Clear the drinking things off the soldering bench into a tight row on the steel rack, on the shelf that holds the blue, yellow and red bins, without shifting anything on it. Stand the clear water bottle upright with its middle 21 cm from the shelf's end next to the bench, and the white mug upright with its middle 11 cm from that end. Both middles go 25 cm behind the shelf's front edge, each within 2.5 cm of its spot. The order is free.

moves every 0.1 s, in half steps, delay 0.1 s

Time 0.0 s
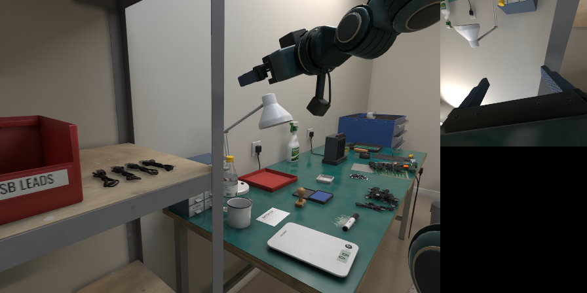C513 R524493386464514592413530461110

hold
R499508504499498492500
R496522512497494479500
R493540521495486465500
R491552525492482455500
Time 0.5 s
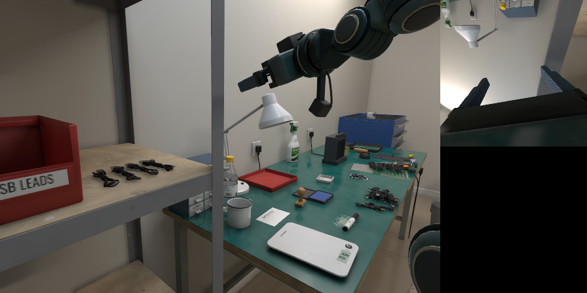C513 R523496387463519591417537458110

R492562529491476448500
R492568531491472444500
R495572534494468443500
R496572532494466443500
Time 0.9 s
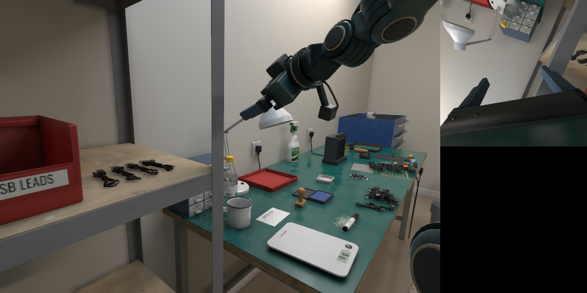C513 R521508393458539582444560443110

R498570532495464445500
R498570532495462445500
R500572532497460447500
R502572533497458447500
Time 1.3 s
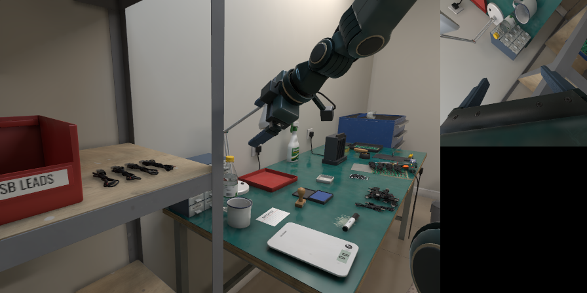C513 R521523400458558570487572432110

R503572535499458449500
R503570535501456450500
R503572537503454450500
R503570537504454452500
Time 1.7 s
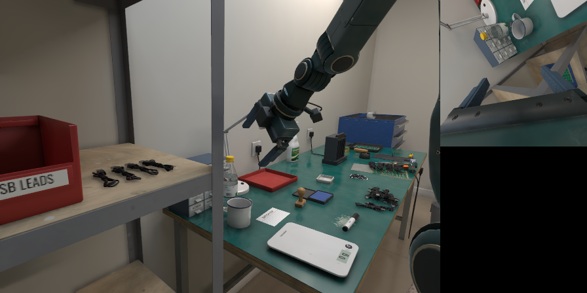C513 R522537407462573557533568435110

R501570538506454452500
R501570540508452453500
R498570542510452455500
R500570546512452455500
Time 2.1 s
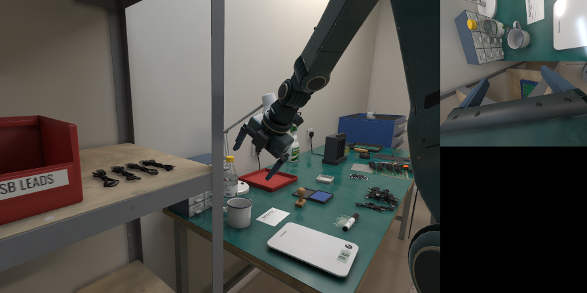C513 R522552415471582549573553456110

R498572548514452455500
R498572548514452457500
R495576550514452457500
R494582556516452456500
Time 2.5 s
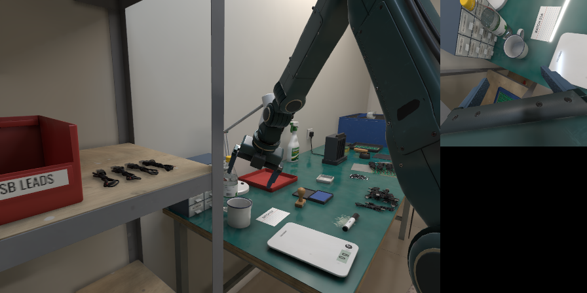C513 R521567425480585548595529488110

R492584557516456460500
R492586557512462467500
R491578551507474477500
R492564541504488488500
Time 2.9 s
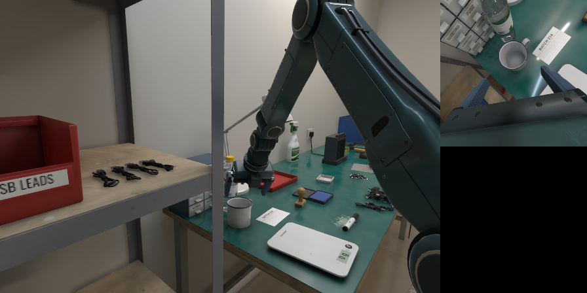C513 R520584436488585551598503519110

R495538525
hold
R500502502
hold
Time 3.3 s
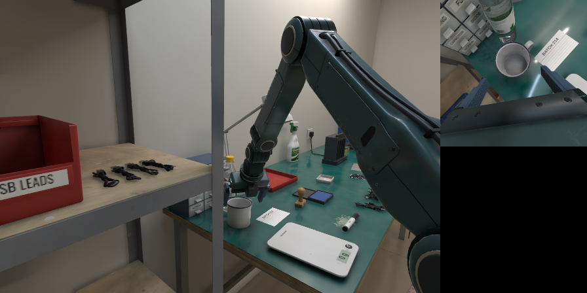C513 R519591441489585552598500521110

hold
R501514508
R500530518
R497546526
R494550531
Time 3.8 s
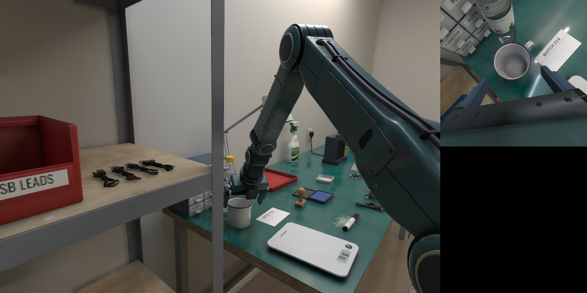C513 R519595443489585552598500521110

R494552531
R494550529
R495542525
R495536522
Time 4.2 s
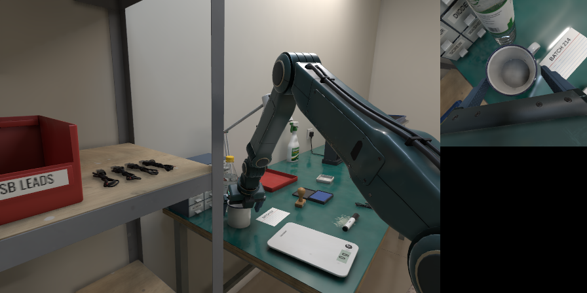C513 R518605449489585552598500521110

R496528518
R498524514
R499512508
hold
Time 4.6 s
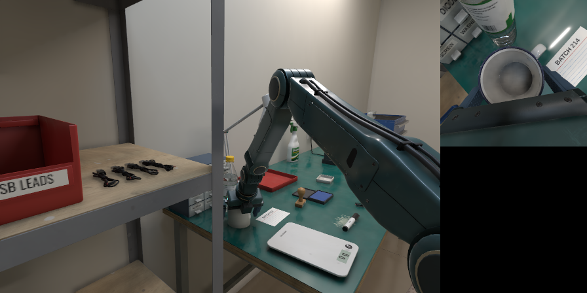C513 R517611453489585552598500521110

hold
R500500500500500500460
R500500500500500500460
R500500500500500500460
hold
R500500500500500500460
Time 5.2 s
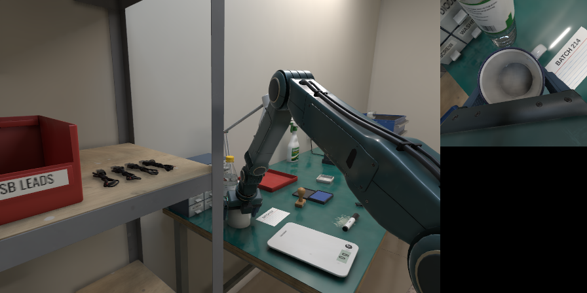C513 R517611453489585552598500521089

R500500500500500500490
R500498500500500500490
R500486498500500500490
R501468496
R501450492
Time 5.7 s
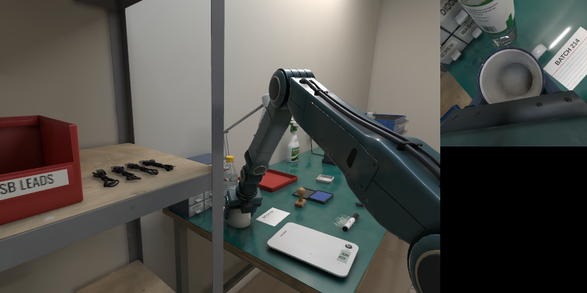C513 R517609452489585552598500521080

R504440484
R505442478
R505450476
R502472484
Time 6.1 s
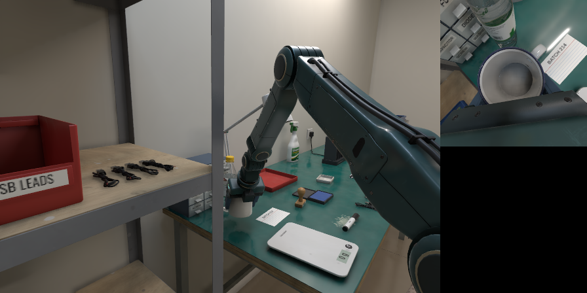C513 R518598449489585552598500521080

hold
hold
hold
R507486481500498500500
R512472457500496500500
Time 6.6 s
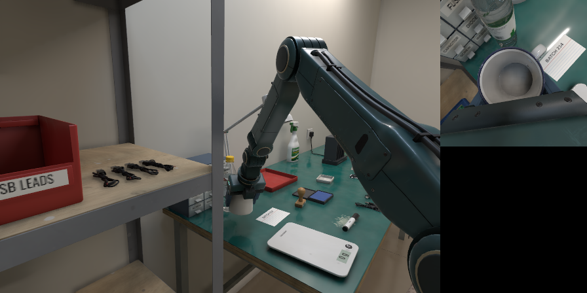C513 R518596448489585552598500521080

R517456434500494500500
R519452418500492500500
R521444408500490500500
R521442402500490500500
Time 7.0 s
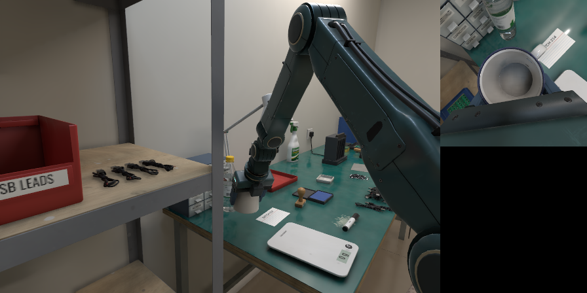C513 R522587434486585551597500526079

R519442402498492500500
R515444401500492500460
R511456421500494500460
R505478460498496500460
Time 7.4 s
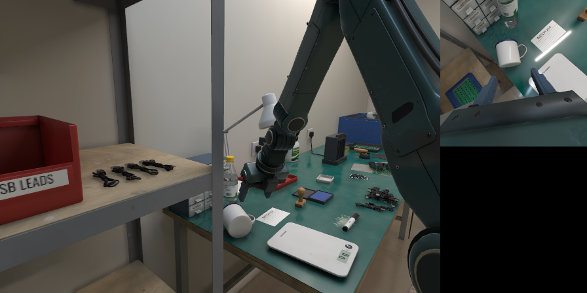C513 R525575414483584551595500531070

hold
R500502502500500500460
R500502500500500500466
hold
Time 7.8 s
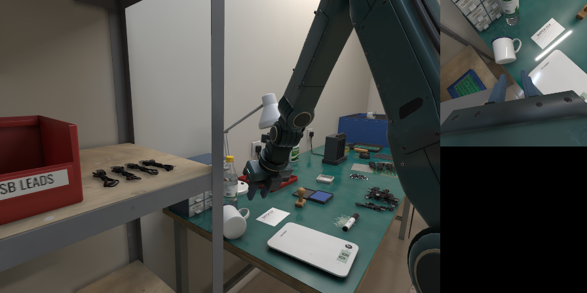C513 R525574411483585550595500532030

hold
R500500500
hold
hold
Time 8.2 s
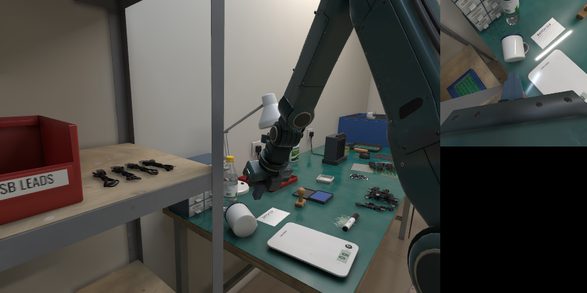C513 R525574411483585550595500532000

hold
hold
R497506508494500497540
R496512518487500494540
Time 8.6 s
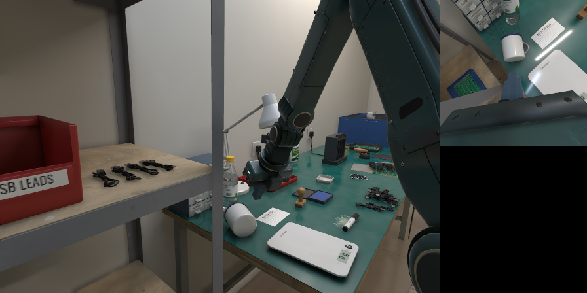C513 R525574411483585550595500532000

R492516527479500489540
R492518531473502488540
R489520535472502486540
R491522537470502486540
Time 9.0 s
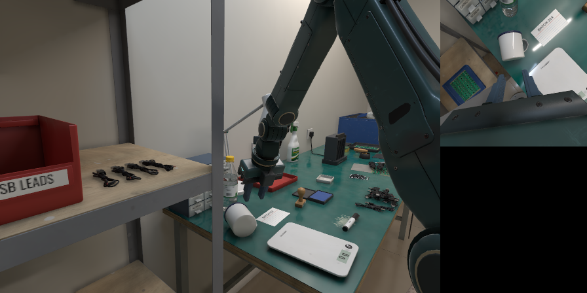C513 R524577417489593536595498532047

R489522539470502486540
R491522539470502486534
R489522537470502486500
R489520535470502486500
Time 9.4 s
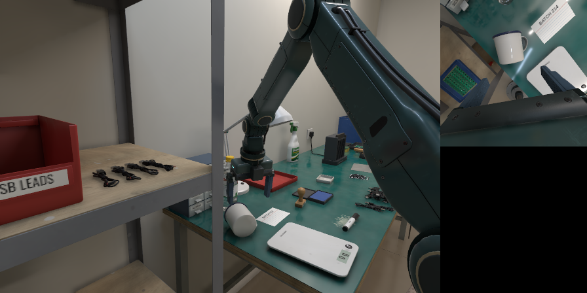C513 R522581424499599516595496531109

R487520535471504488500
R489520535473504490500
R490518531477504493500
R490516527479504493500
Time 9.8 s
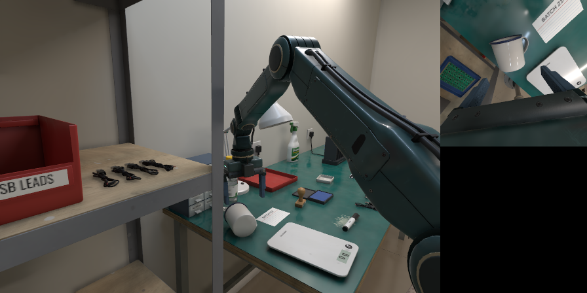C513 R520585431507600496595494530109

R491512523484504496500
R492510515488502496500
R497504508
R498502502498500500500
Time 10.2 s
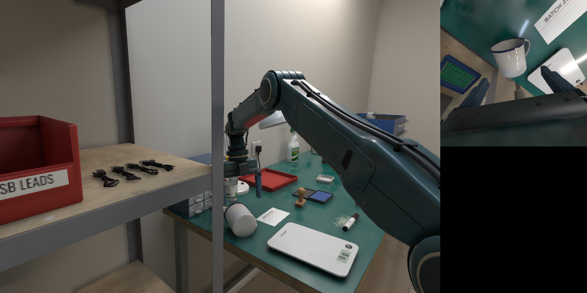C513 R518588435510598485596494529109

hold
hold
R499520508
R496542514
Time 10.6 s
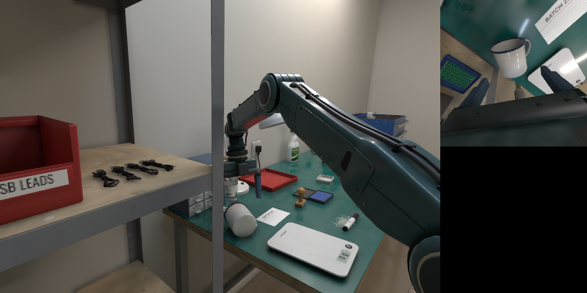C513 R518588435510598485596495529109

R496562516
R496568516
R496564512
R497558508
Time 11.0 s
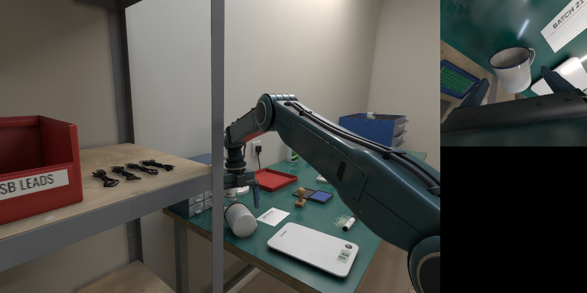C513 R517600438510598485596495529109

R499544504
R500534502
R500520500
hold
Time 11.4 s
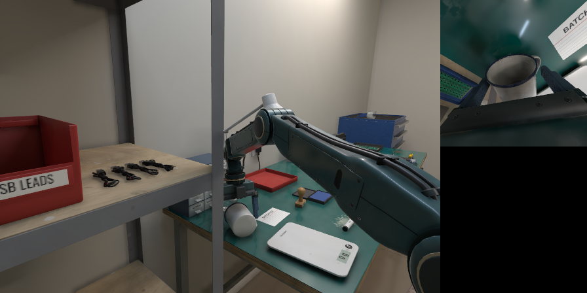C513 R517609439510598485596495529109

hold
R500498502500500500460
R500500500500500500460
R500500500500500500460
hold
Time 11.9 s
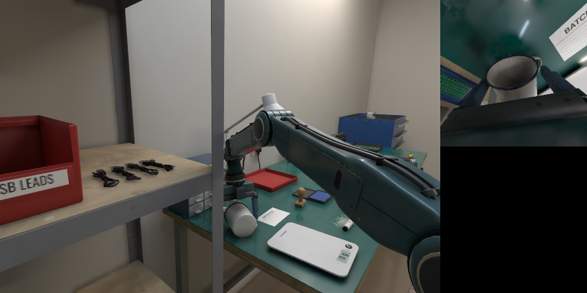C513 R517609439510598485596495529109

R500500500500500500460
R500500500500500500490
R500498500500500500490
R500488500500500500490
R500474498
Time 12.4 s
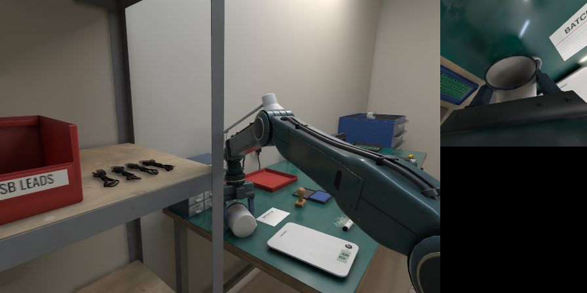C513 R517609439510598485596495529080

R503460494
R503452490
R504452488
R504458486
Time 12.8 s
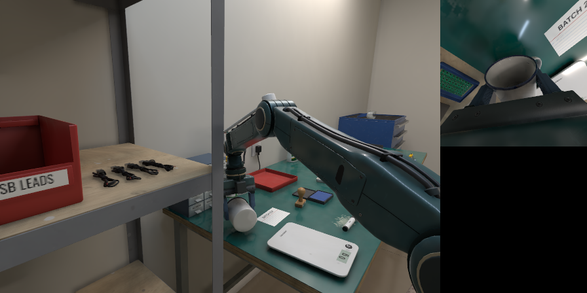C513 R517602438510598485596495529080

R503474490
hold
hold
hold
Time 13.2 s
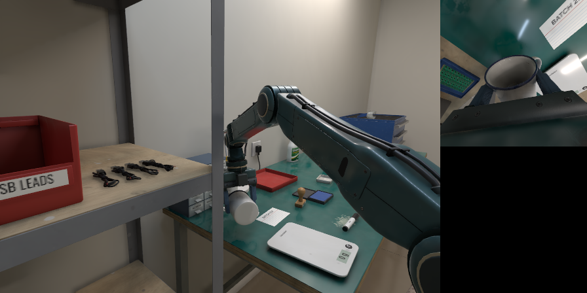C513 R518596436510598485596495529080

R504500503508498501500
R507500505516498500500
R509498505526496501500
R509500505530496502500
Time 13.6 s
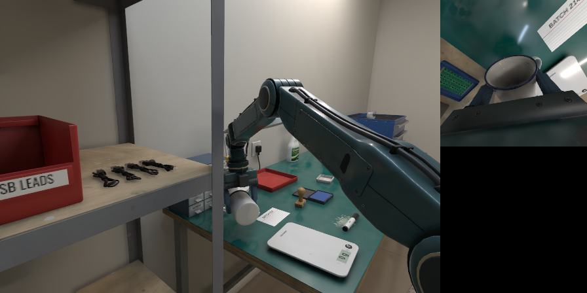C513 R519597437510599492595493529080

R505500505533496507500
R501500504533498509500
R496498503533498510500
R492498503533498512500
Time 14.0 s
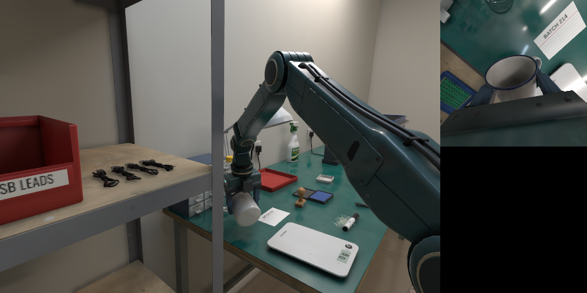C513 R520597438505599515595490529080

R486498502532500514500
R484498500532500516500
R482498500532500518500
R484498500534502519500
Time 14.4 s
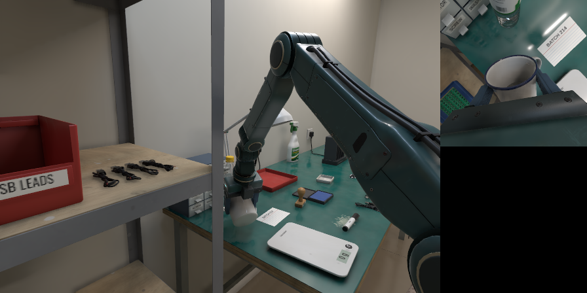C513 R517597438495593537596494528080

R486498500532502518500
R488498500532500516500
R494498501532500514500
R496500501533502512500
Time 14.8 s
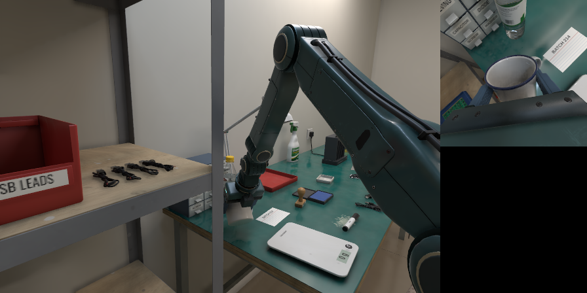C513 R514597438485581557596499527080

R498500502533502510500
R500500502533500509500
R500500502535500509500
R500502502535500509500
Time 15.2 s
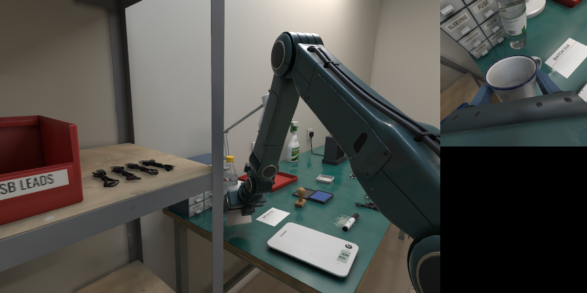C513 R514597439480564574597500526080

R500502502535500509500
R500504502535500509500
R500506500535500511500
R500508500533500510500
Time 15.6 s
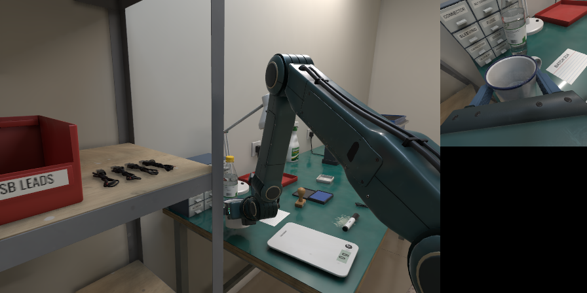C513 R514597439477543587597500526080

R502508498529500508500
R500506498525500505500
R500512498518500504500
R498518500512500504500
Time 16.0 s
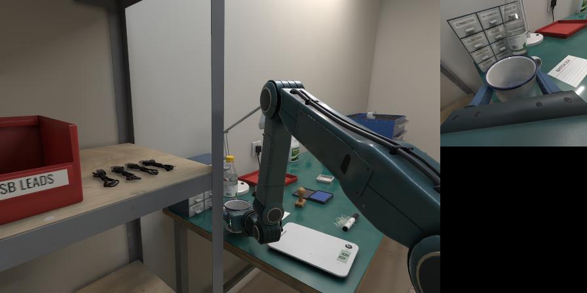C513 R514599438475524594597500526080

R500522500
R500522500500500500500
R500520502
R500516502500500500500
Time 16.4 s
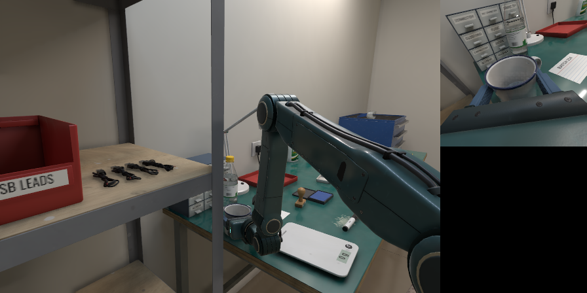C513 R514603438475521594597500526080

hold
R500508498
hold
hold
R500508498498500500529
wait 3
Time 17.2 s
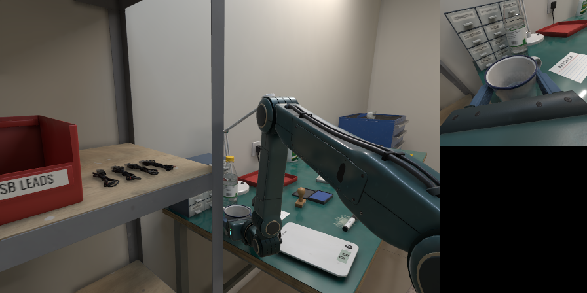C513 R514604439475520595597500526080

hold
hold
hold
R500500500
R500502500496500499500
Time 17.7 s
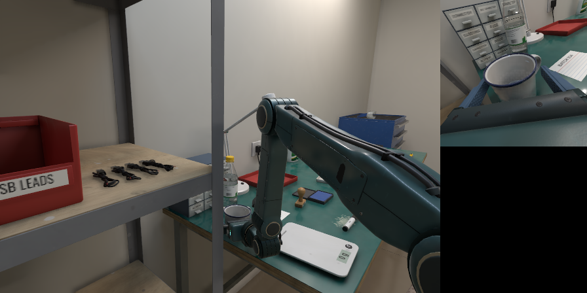C513 R514605438475521594597500526109

R500502500486500496500
R500502500477500493500
R500504502469500492500
R500506500465500491500
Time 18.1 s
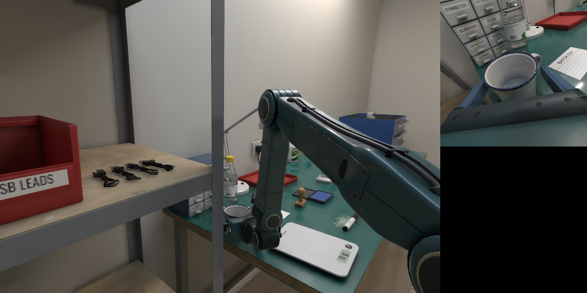C513 R514605439476532592597500526109

R500506500463500491500
R500506498463500489500
R502508498465500489500
R503508496465500491500
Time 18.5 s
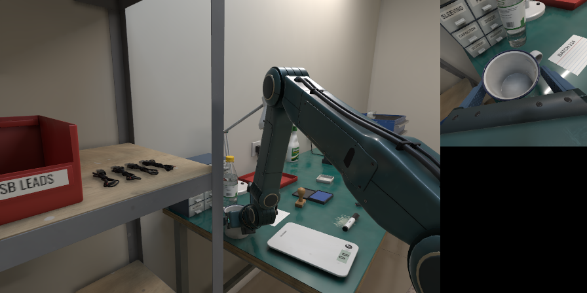C513 R514607439479555581597500526109

R503510496463500491500
R501510496465500491500
R501512496465500489500
R501512496469500492500
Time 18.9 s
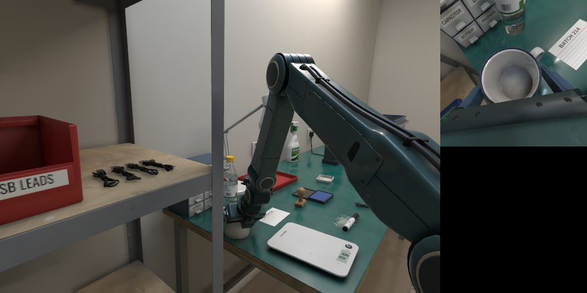C513 R514609438483574565597500526109

R501510496475500493500
R502506498482500496500
R500502498490500497500
hold
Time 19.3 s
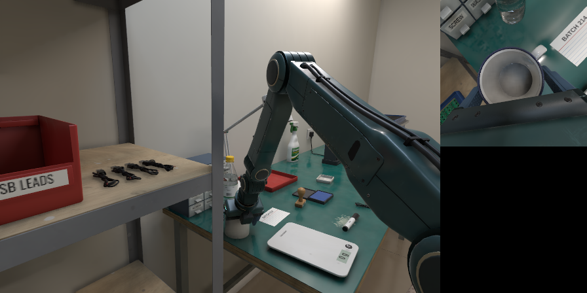C513 R514610437486584552597500526109

R500500500
R500500502500500500460
R500500500500500500460
R500500500500500500460
R500500500500500500460
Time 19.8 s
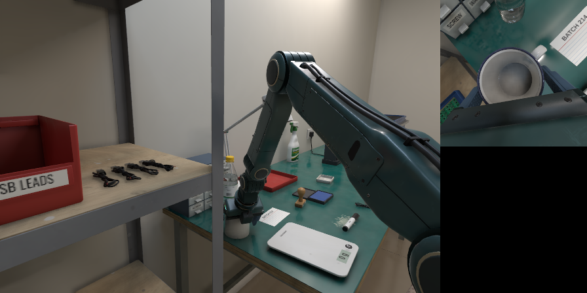C513 R514611437487585551597500526097

R500500500500500500460
R500500500500500500490
R500492500500500500490
R500478498500500500490
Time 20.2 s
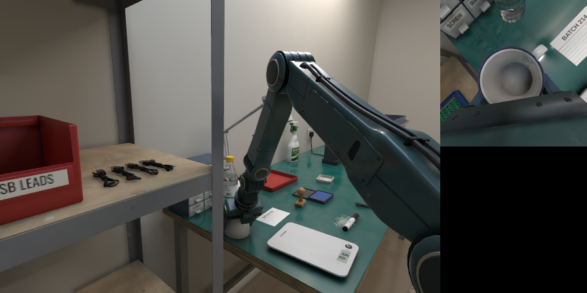C513 R514611437487585551597500526080

R503460494
R504446488
R505440480
R505446478
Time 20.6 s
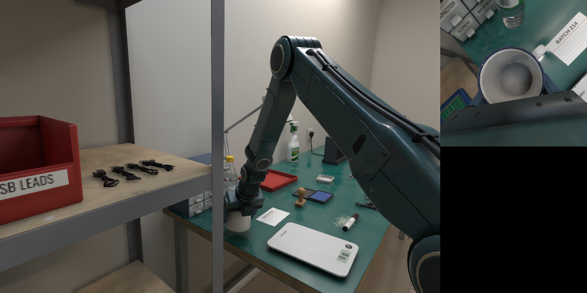C513 R515602435487585551597500526080

R505462480
R504482488
hold
hold
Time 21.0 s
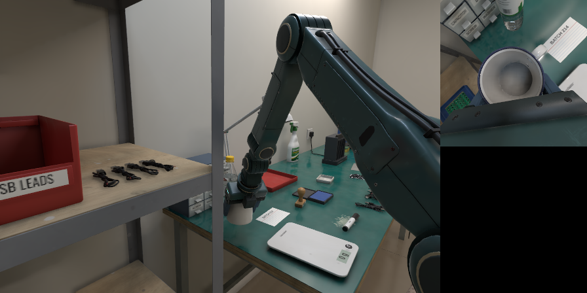C513 R516596432487585551597500526080

hold
R508484483500498500500
R517468462500496500500
R528452441502494500500
R532446430500492500500
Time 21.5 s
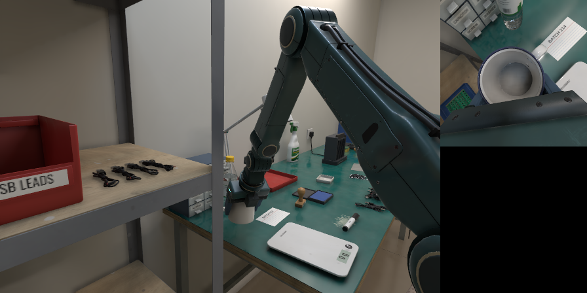C513 R517593429486585551596500527080

R531436417500492500500
R530434413500492500500
R524432408500492500500
R516432409500492500500
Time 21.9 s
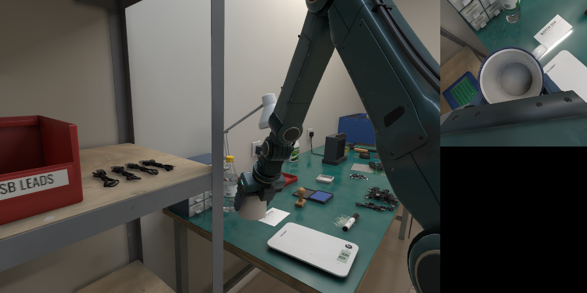C513 R523581413483585551595500532080

R501430405498494500500
R488432408498494500500
R474432408500492500500
R464436410500490502500
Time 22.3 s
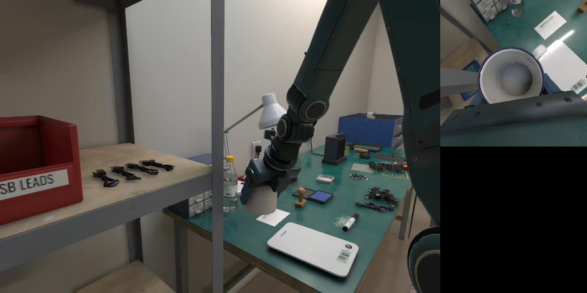C513 R524565392481585549593499537080

R452436411500490500500
R445438414498490500500
R438440421498488500500
R434440424500486502500
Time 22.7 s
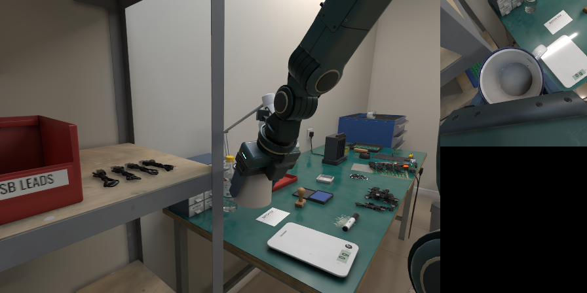C513 R516554376478585548591499542080

R427440428500484500500
R422440433500484500500
R412440446500484500500
R406442463500484502500
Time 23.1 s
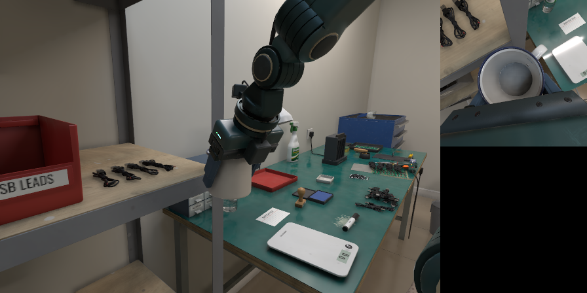C513 R501542362473585546586499552080

R400448495500484502500
R401458527500488500500
R404470554500490500500
R410476569500492500500
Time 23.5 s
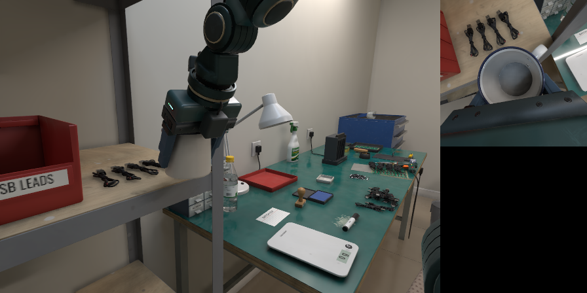C513 R482531359468585543580500560080

R417482580500494502500
R420486586500494502500
R423490589502494500500
R427492589502494500500
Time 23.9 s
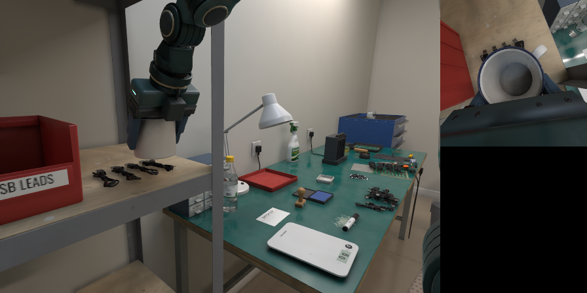C513 R464528375466585540577500564080

R427496591502494500500
R429502593500494502500
R431510590500494502500
R438518584502494500500
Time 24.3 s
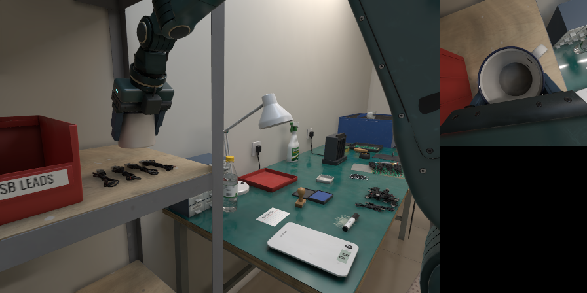C513 R450527393465585539574500567080

R448528572502494500500
R463536553
R477538533
R486536516
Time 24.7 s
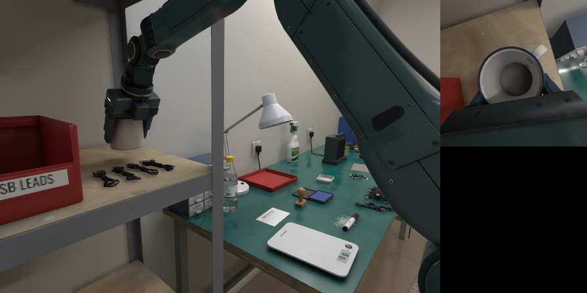C513 R439533408464585538572500570080

R493530507
R496526501
R500520500
R500514498
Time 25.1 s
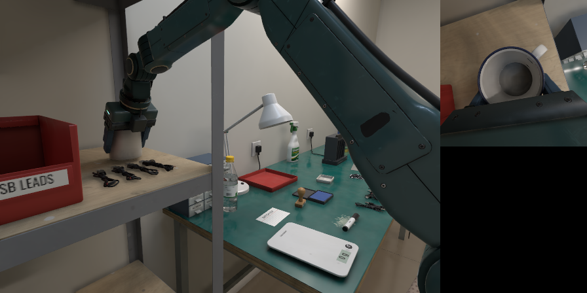C513 R437539410463585538572500570080

hold
hold
R500508500500498500529
hold
R500508500498500500500
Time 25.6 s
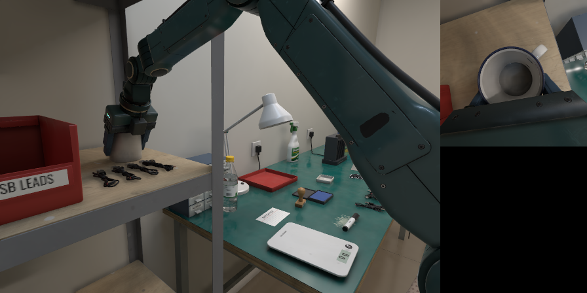C513 R437540410463585538572500570080

hold
hold
hold
hold
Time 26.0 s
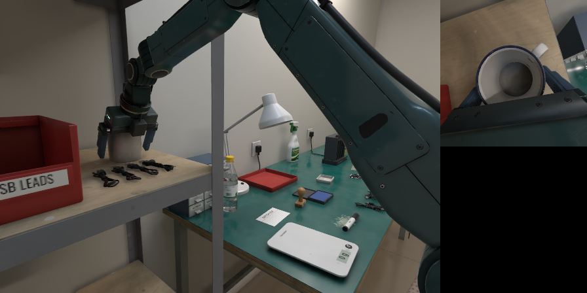C513 R437541410463585538572500570109

hold
R510478489
R521456479
R531432468
R538426461
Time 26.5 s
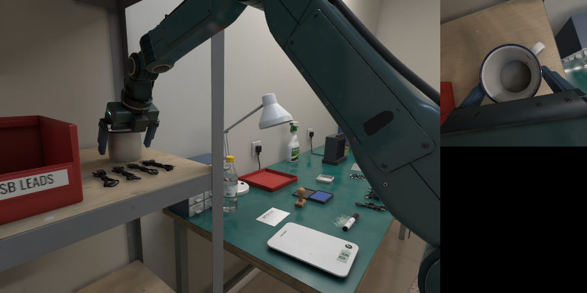C513 R439537408463585538572500570109

R546428442500504500500
R553440424498506502490
R556462411496510501500
R561482405496510501500
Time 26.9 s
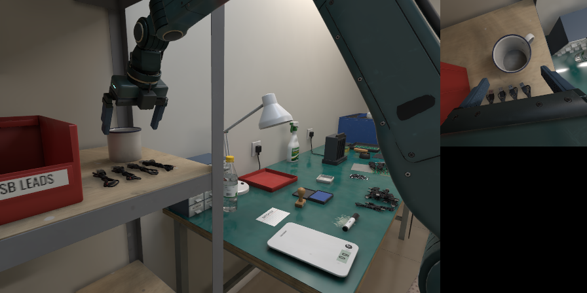C513 R448523397463585538573501568109

R563500404496512503500
R567510408495510505500
R574520415493510505500
R581526424491508505500
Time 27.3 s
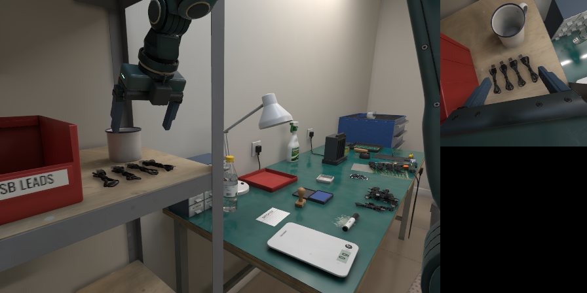C513 R460522378464585539578505563099

R589532437491508505500
R595536452492506503500
R601538481494502503500
R602538510498496502500
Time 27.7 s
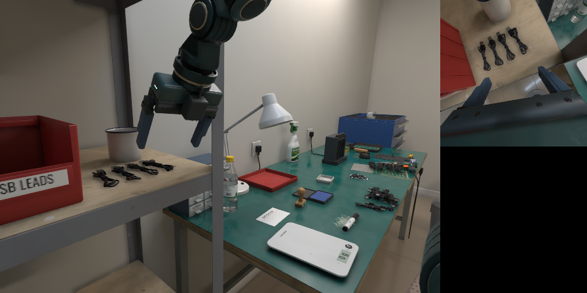C513 R478528365463585536581511558099

R598538535502494500500
R594538553504492501500
R586536564506490501500
R581536572508488501500
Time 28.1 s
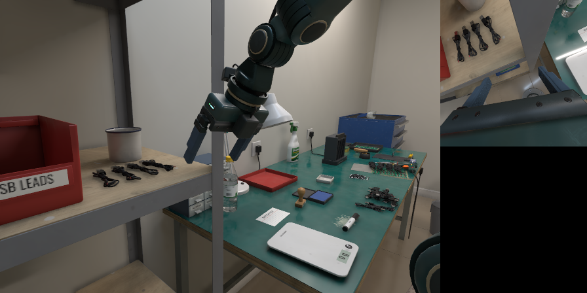C513 R498536370460585535579512561099

R578536577510490501500
R576536583512490504500
R567534586513492506500
R560534591513492506500
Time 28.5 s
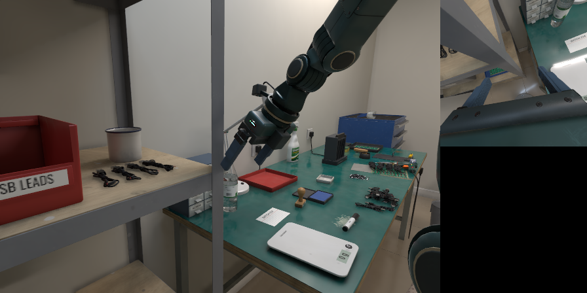C513 R514543385456582537573509567099

R550534596515494508500
R542536605515496508500
R534536608515500510500
R528536609515500510500
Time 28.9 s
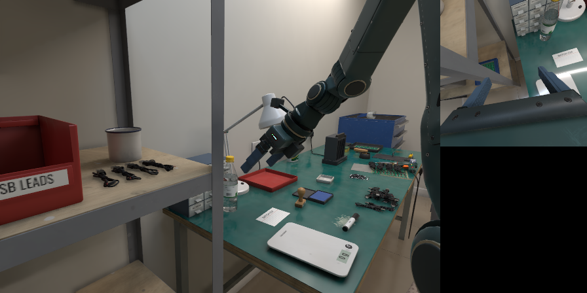C513 R525550404450575543569506572099

R522536608515502510500
R518536609517502510500
R511536611517502510500
R507538612516502512500
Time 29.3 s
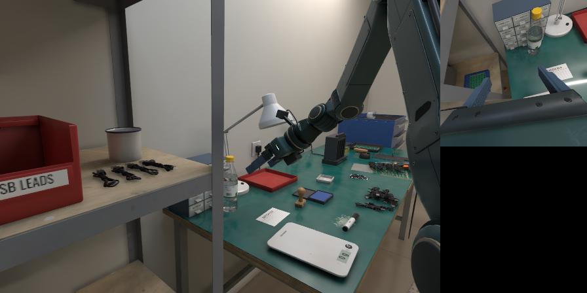C513 R530557426445567550569504572099

R501540609516504512500
R495542608516504512500
R482542601515502510500
R474544591513502508500
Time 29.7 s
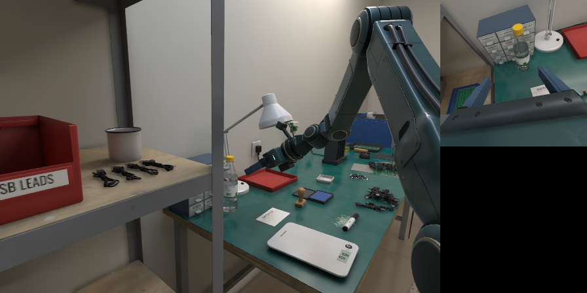C513 R530566449441556558570501571099

R464538572507502505500
R463530549
R474516525
hold
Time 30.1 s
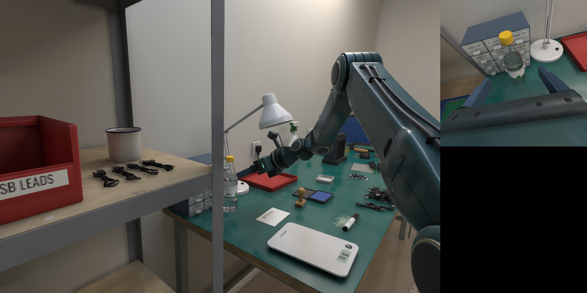C513 R525573464439550561571500571099

hold
hold
R486510512
R472520527
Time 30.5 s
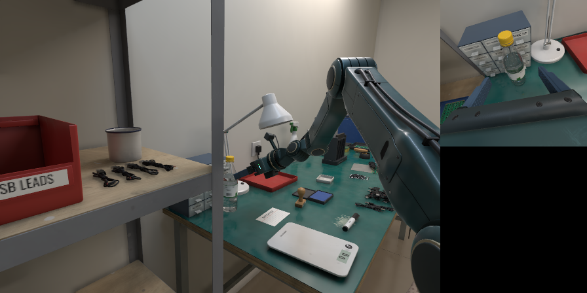C513 R523574465439550561571500570099

R461532537
R458534543
R456538544
R454536544
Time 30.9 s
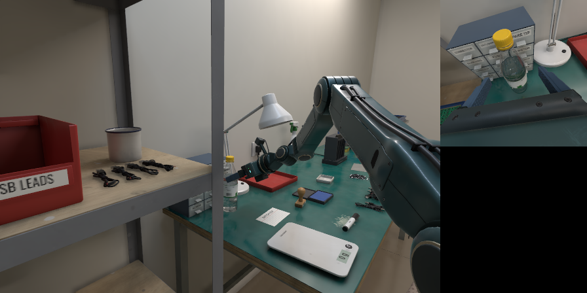C513 R515581473439550561571500571099

R463532537
R470524530
R479518523
R481514518
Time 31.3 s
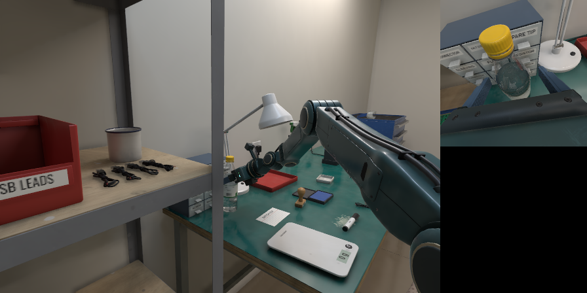C513 R508587480439550561571500571099

R491508509
hold
hold
R500500500502500500460
R500500500500500500460
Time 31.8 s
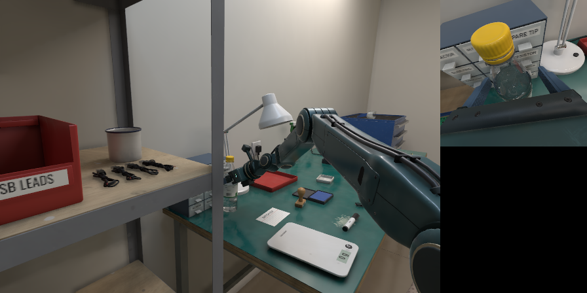C513 R507588481439550561571500570099

R500500500500500500460
R500498500500500500460
R500500500500500500460
R500500500500500500490
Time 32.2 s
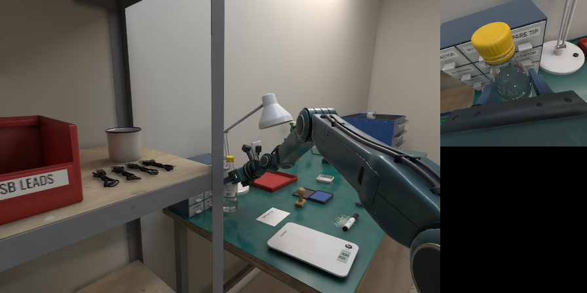C513 R506588481439550561571500570062

R500500500500500500490
R500500500500500500490
R500498500500500500490
R502486500500500500490
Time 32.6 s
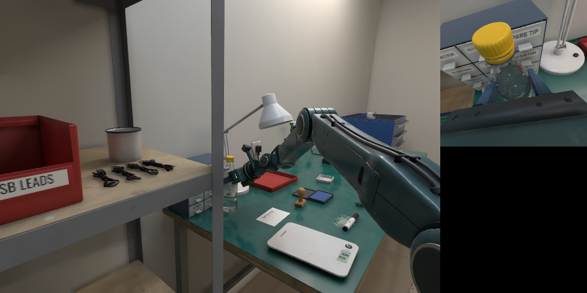C513 R506588481439550561571500570060

R502470498500500500490
R507446495
R512436487
R518436484
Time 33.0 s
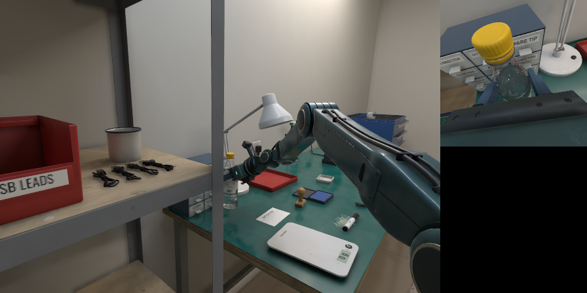C513 R507583481439550561571500570059

R516450484
R512470489
hold
hold
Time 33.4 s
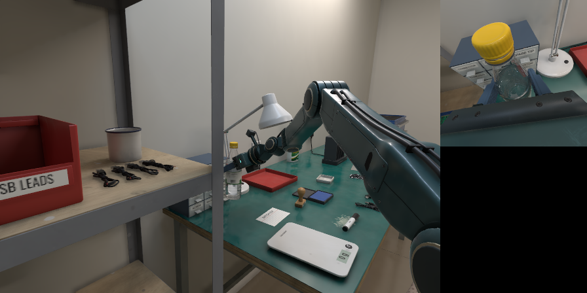C513 R510573478439550562571500570059

hold
R502488484
R507476467500502500500
R511462447500504500500
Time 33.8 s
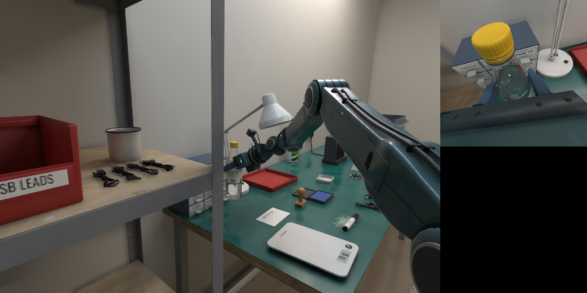C513 R510572476439550562571500570059

R513456431500504500500
R515446415500506500500
R517442407500506502500
R517440401500508502500
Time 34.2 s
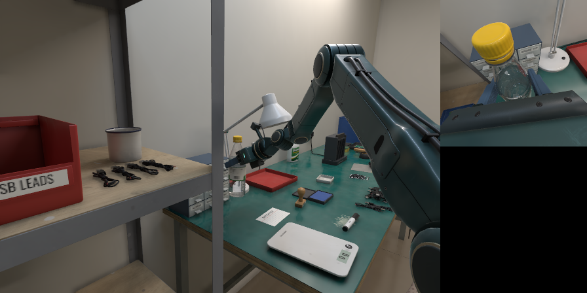C513 R513564464441550564573499568059

R520442400500508500500
R518440397500508500500
R518440399498508500500
R518442399498508500500
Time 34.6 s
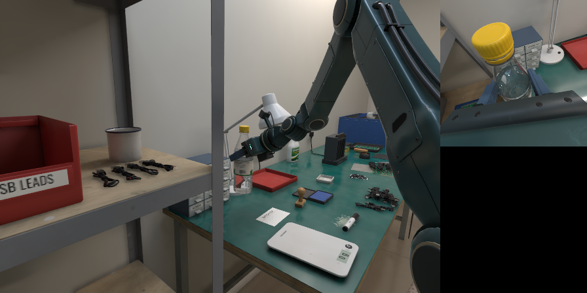C513 R516552444445550567577500564059

R516442399500508500500
R514442399500506500500
R513444401500506500500
R512444399500506500500
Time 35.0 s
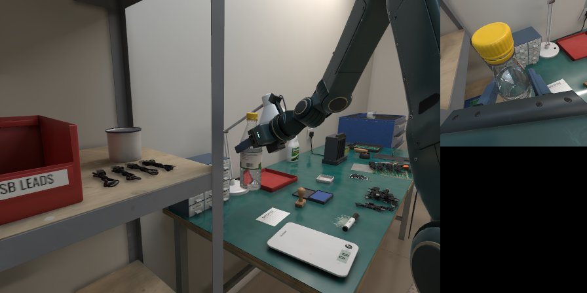C513 R520541423449550570581500559059

R506444398500506502500
R498444397
R490444398
R475444402500498500500
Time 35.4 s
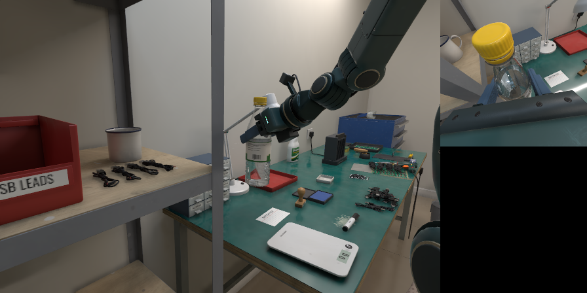C513 R521530402451550572583500556059

R458446406500496500500
R440450409500492500500
R427454413500488500500
R419460425500484500500
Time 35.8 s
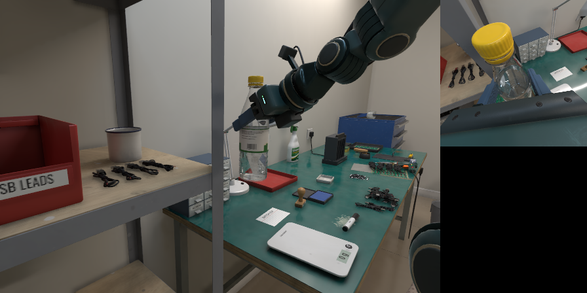C513 R511518381449550570581500559059

R414464432500482500500
R409470445500482500500
R405472457500482502500
R396476476500484502500
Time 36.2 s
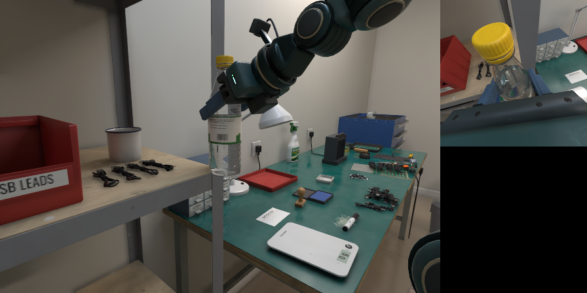C513 R496512369442551564574500567059

R390476495500484500500
R384478511502486500500
R384480521502490500500
R387484529500492502500
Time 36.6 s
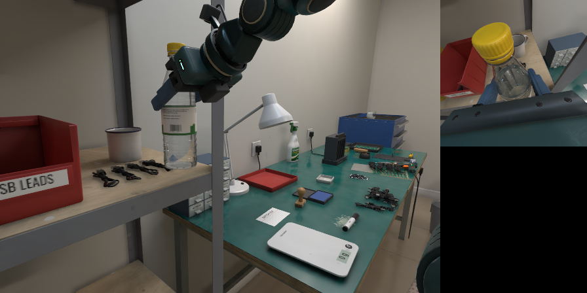C513 R474508367436550558567500574059

R388484535500492500500
R390486538500494500500
R389488542500494500500
R393492546
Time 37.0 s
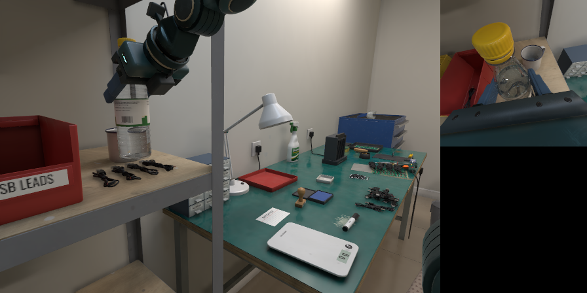C513 R451505373433550554563500578059

R394496550502496502500
R400504555502496502500
R409512562
R429522563
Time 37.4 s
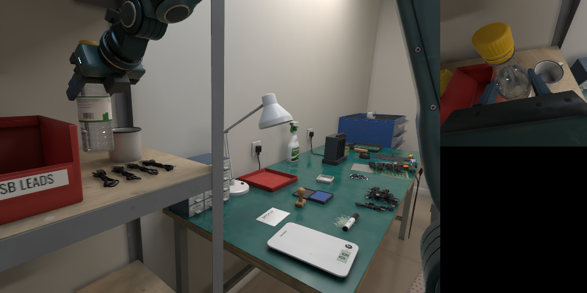C513 R429505383431550552561500580059

R450530558500500500500
R474534545
R486536530
R494532513
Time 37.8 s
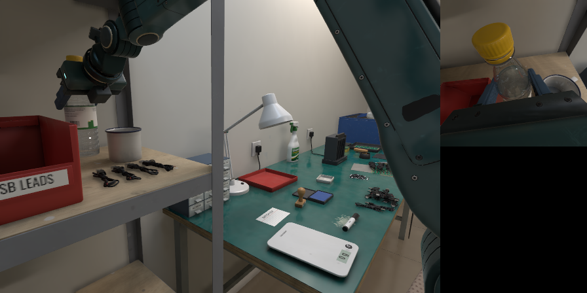C513 R417512395431550552560500580059

R497526506
R500520502
R502516500
R502510500
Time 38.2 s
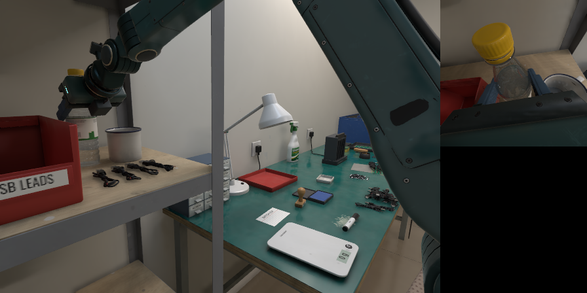C513 R416517396431550552560500580059

hold
hold
R502504500500500500524
hold
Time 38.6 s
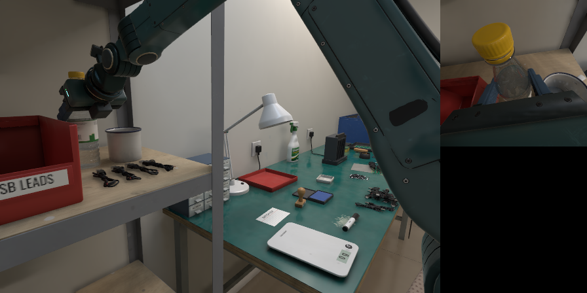C513 R417518396431550552560500580059

hold
hold
hold
hold
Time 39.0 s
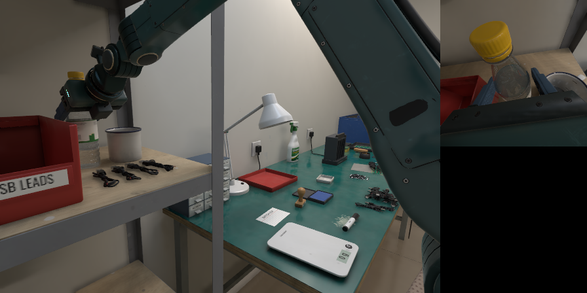C513 R417518396431550552560500580083

R503498496
R516488488
R530476476
R547466466
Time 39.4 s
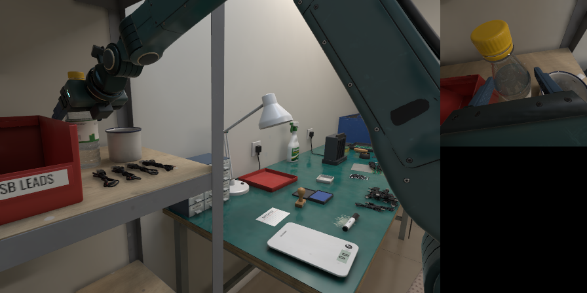C513 R418517395431550552560500580083

R558460455498502498526
R572456445497502496500
R582458434493504491500
R588466431490506487500
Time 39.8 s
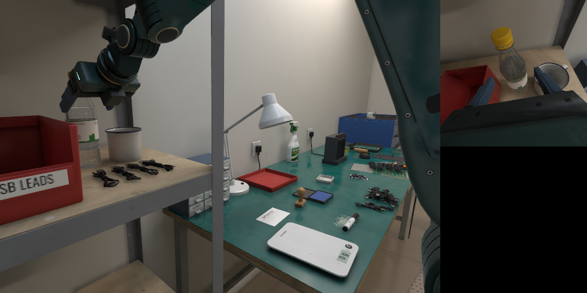C513 R429510386432551552561500579083

R590474429488508484500
R593480428484508482500
R593484428483508479500
R588488429483510479500
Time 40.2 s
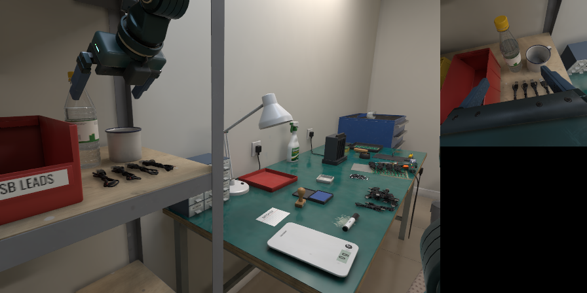C513 R447504372440561551565500576109

R584492433483510479500
R570494443484508484500
R552496459488506486500
R525498477
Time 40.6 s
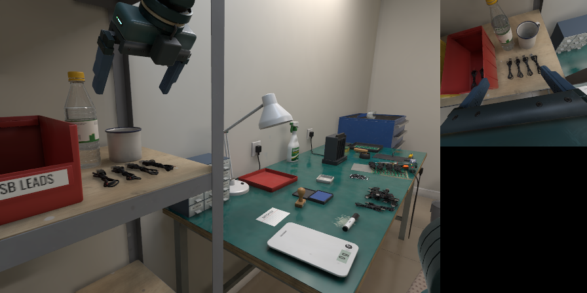C513 R465501358452574546570500572109

hold
R500500500
hold
hold
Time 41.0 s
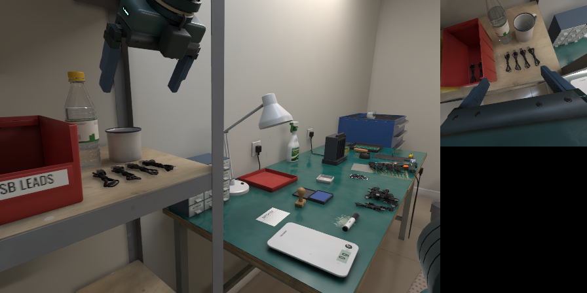C513 R467501356454576545570500571109

hold
hold
hold
hold
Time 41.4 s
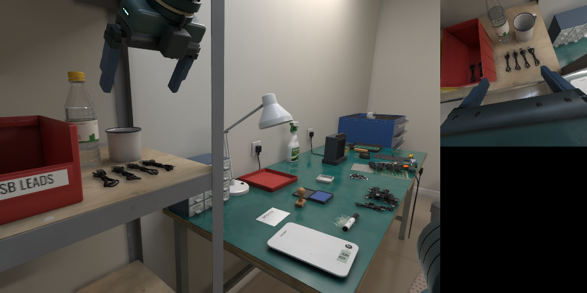C513 R467501356454577545570500571109

hold
hold
hold
hold
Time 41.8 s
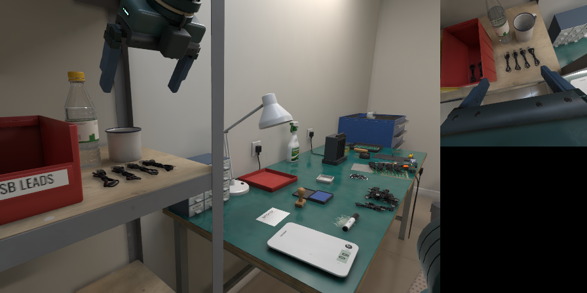C513 R467501356454577545570500571109

done
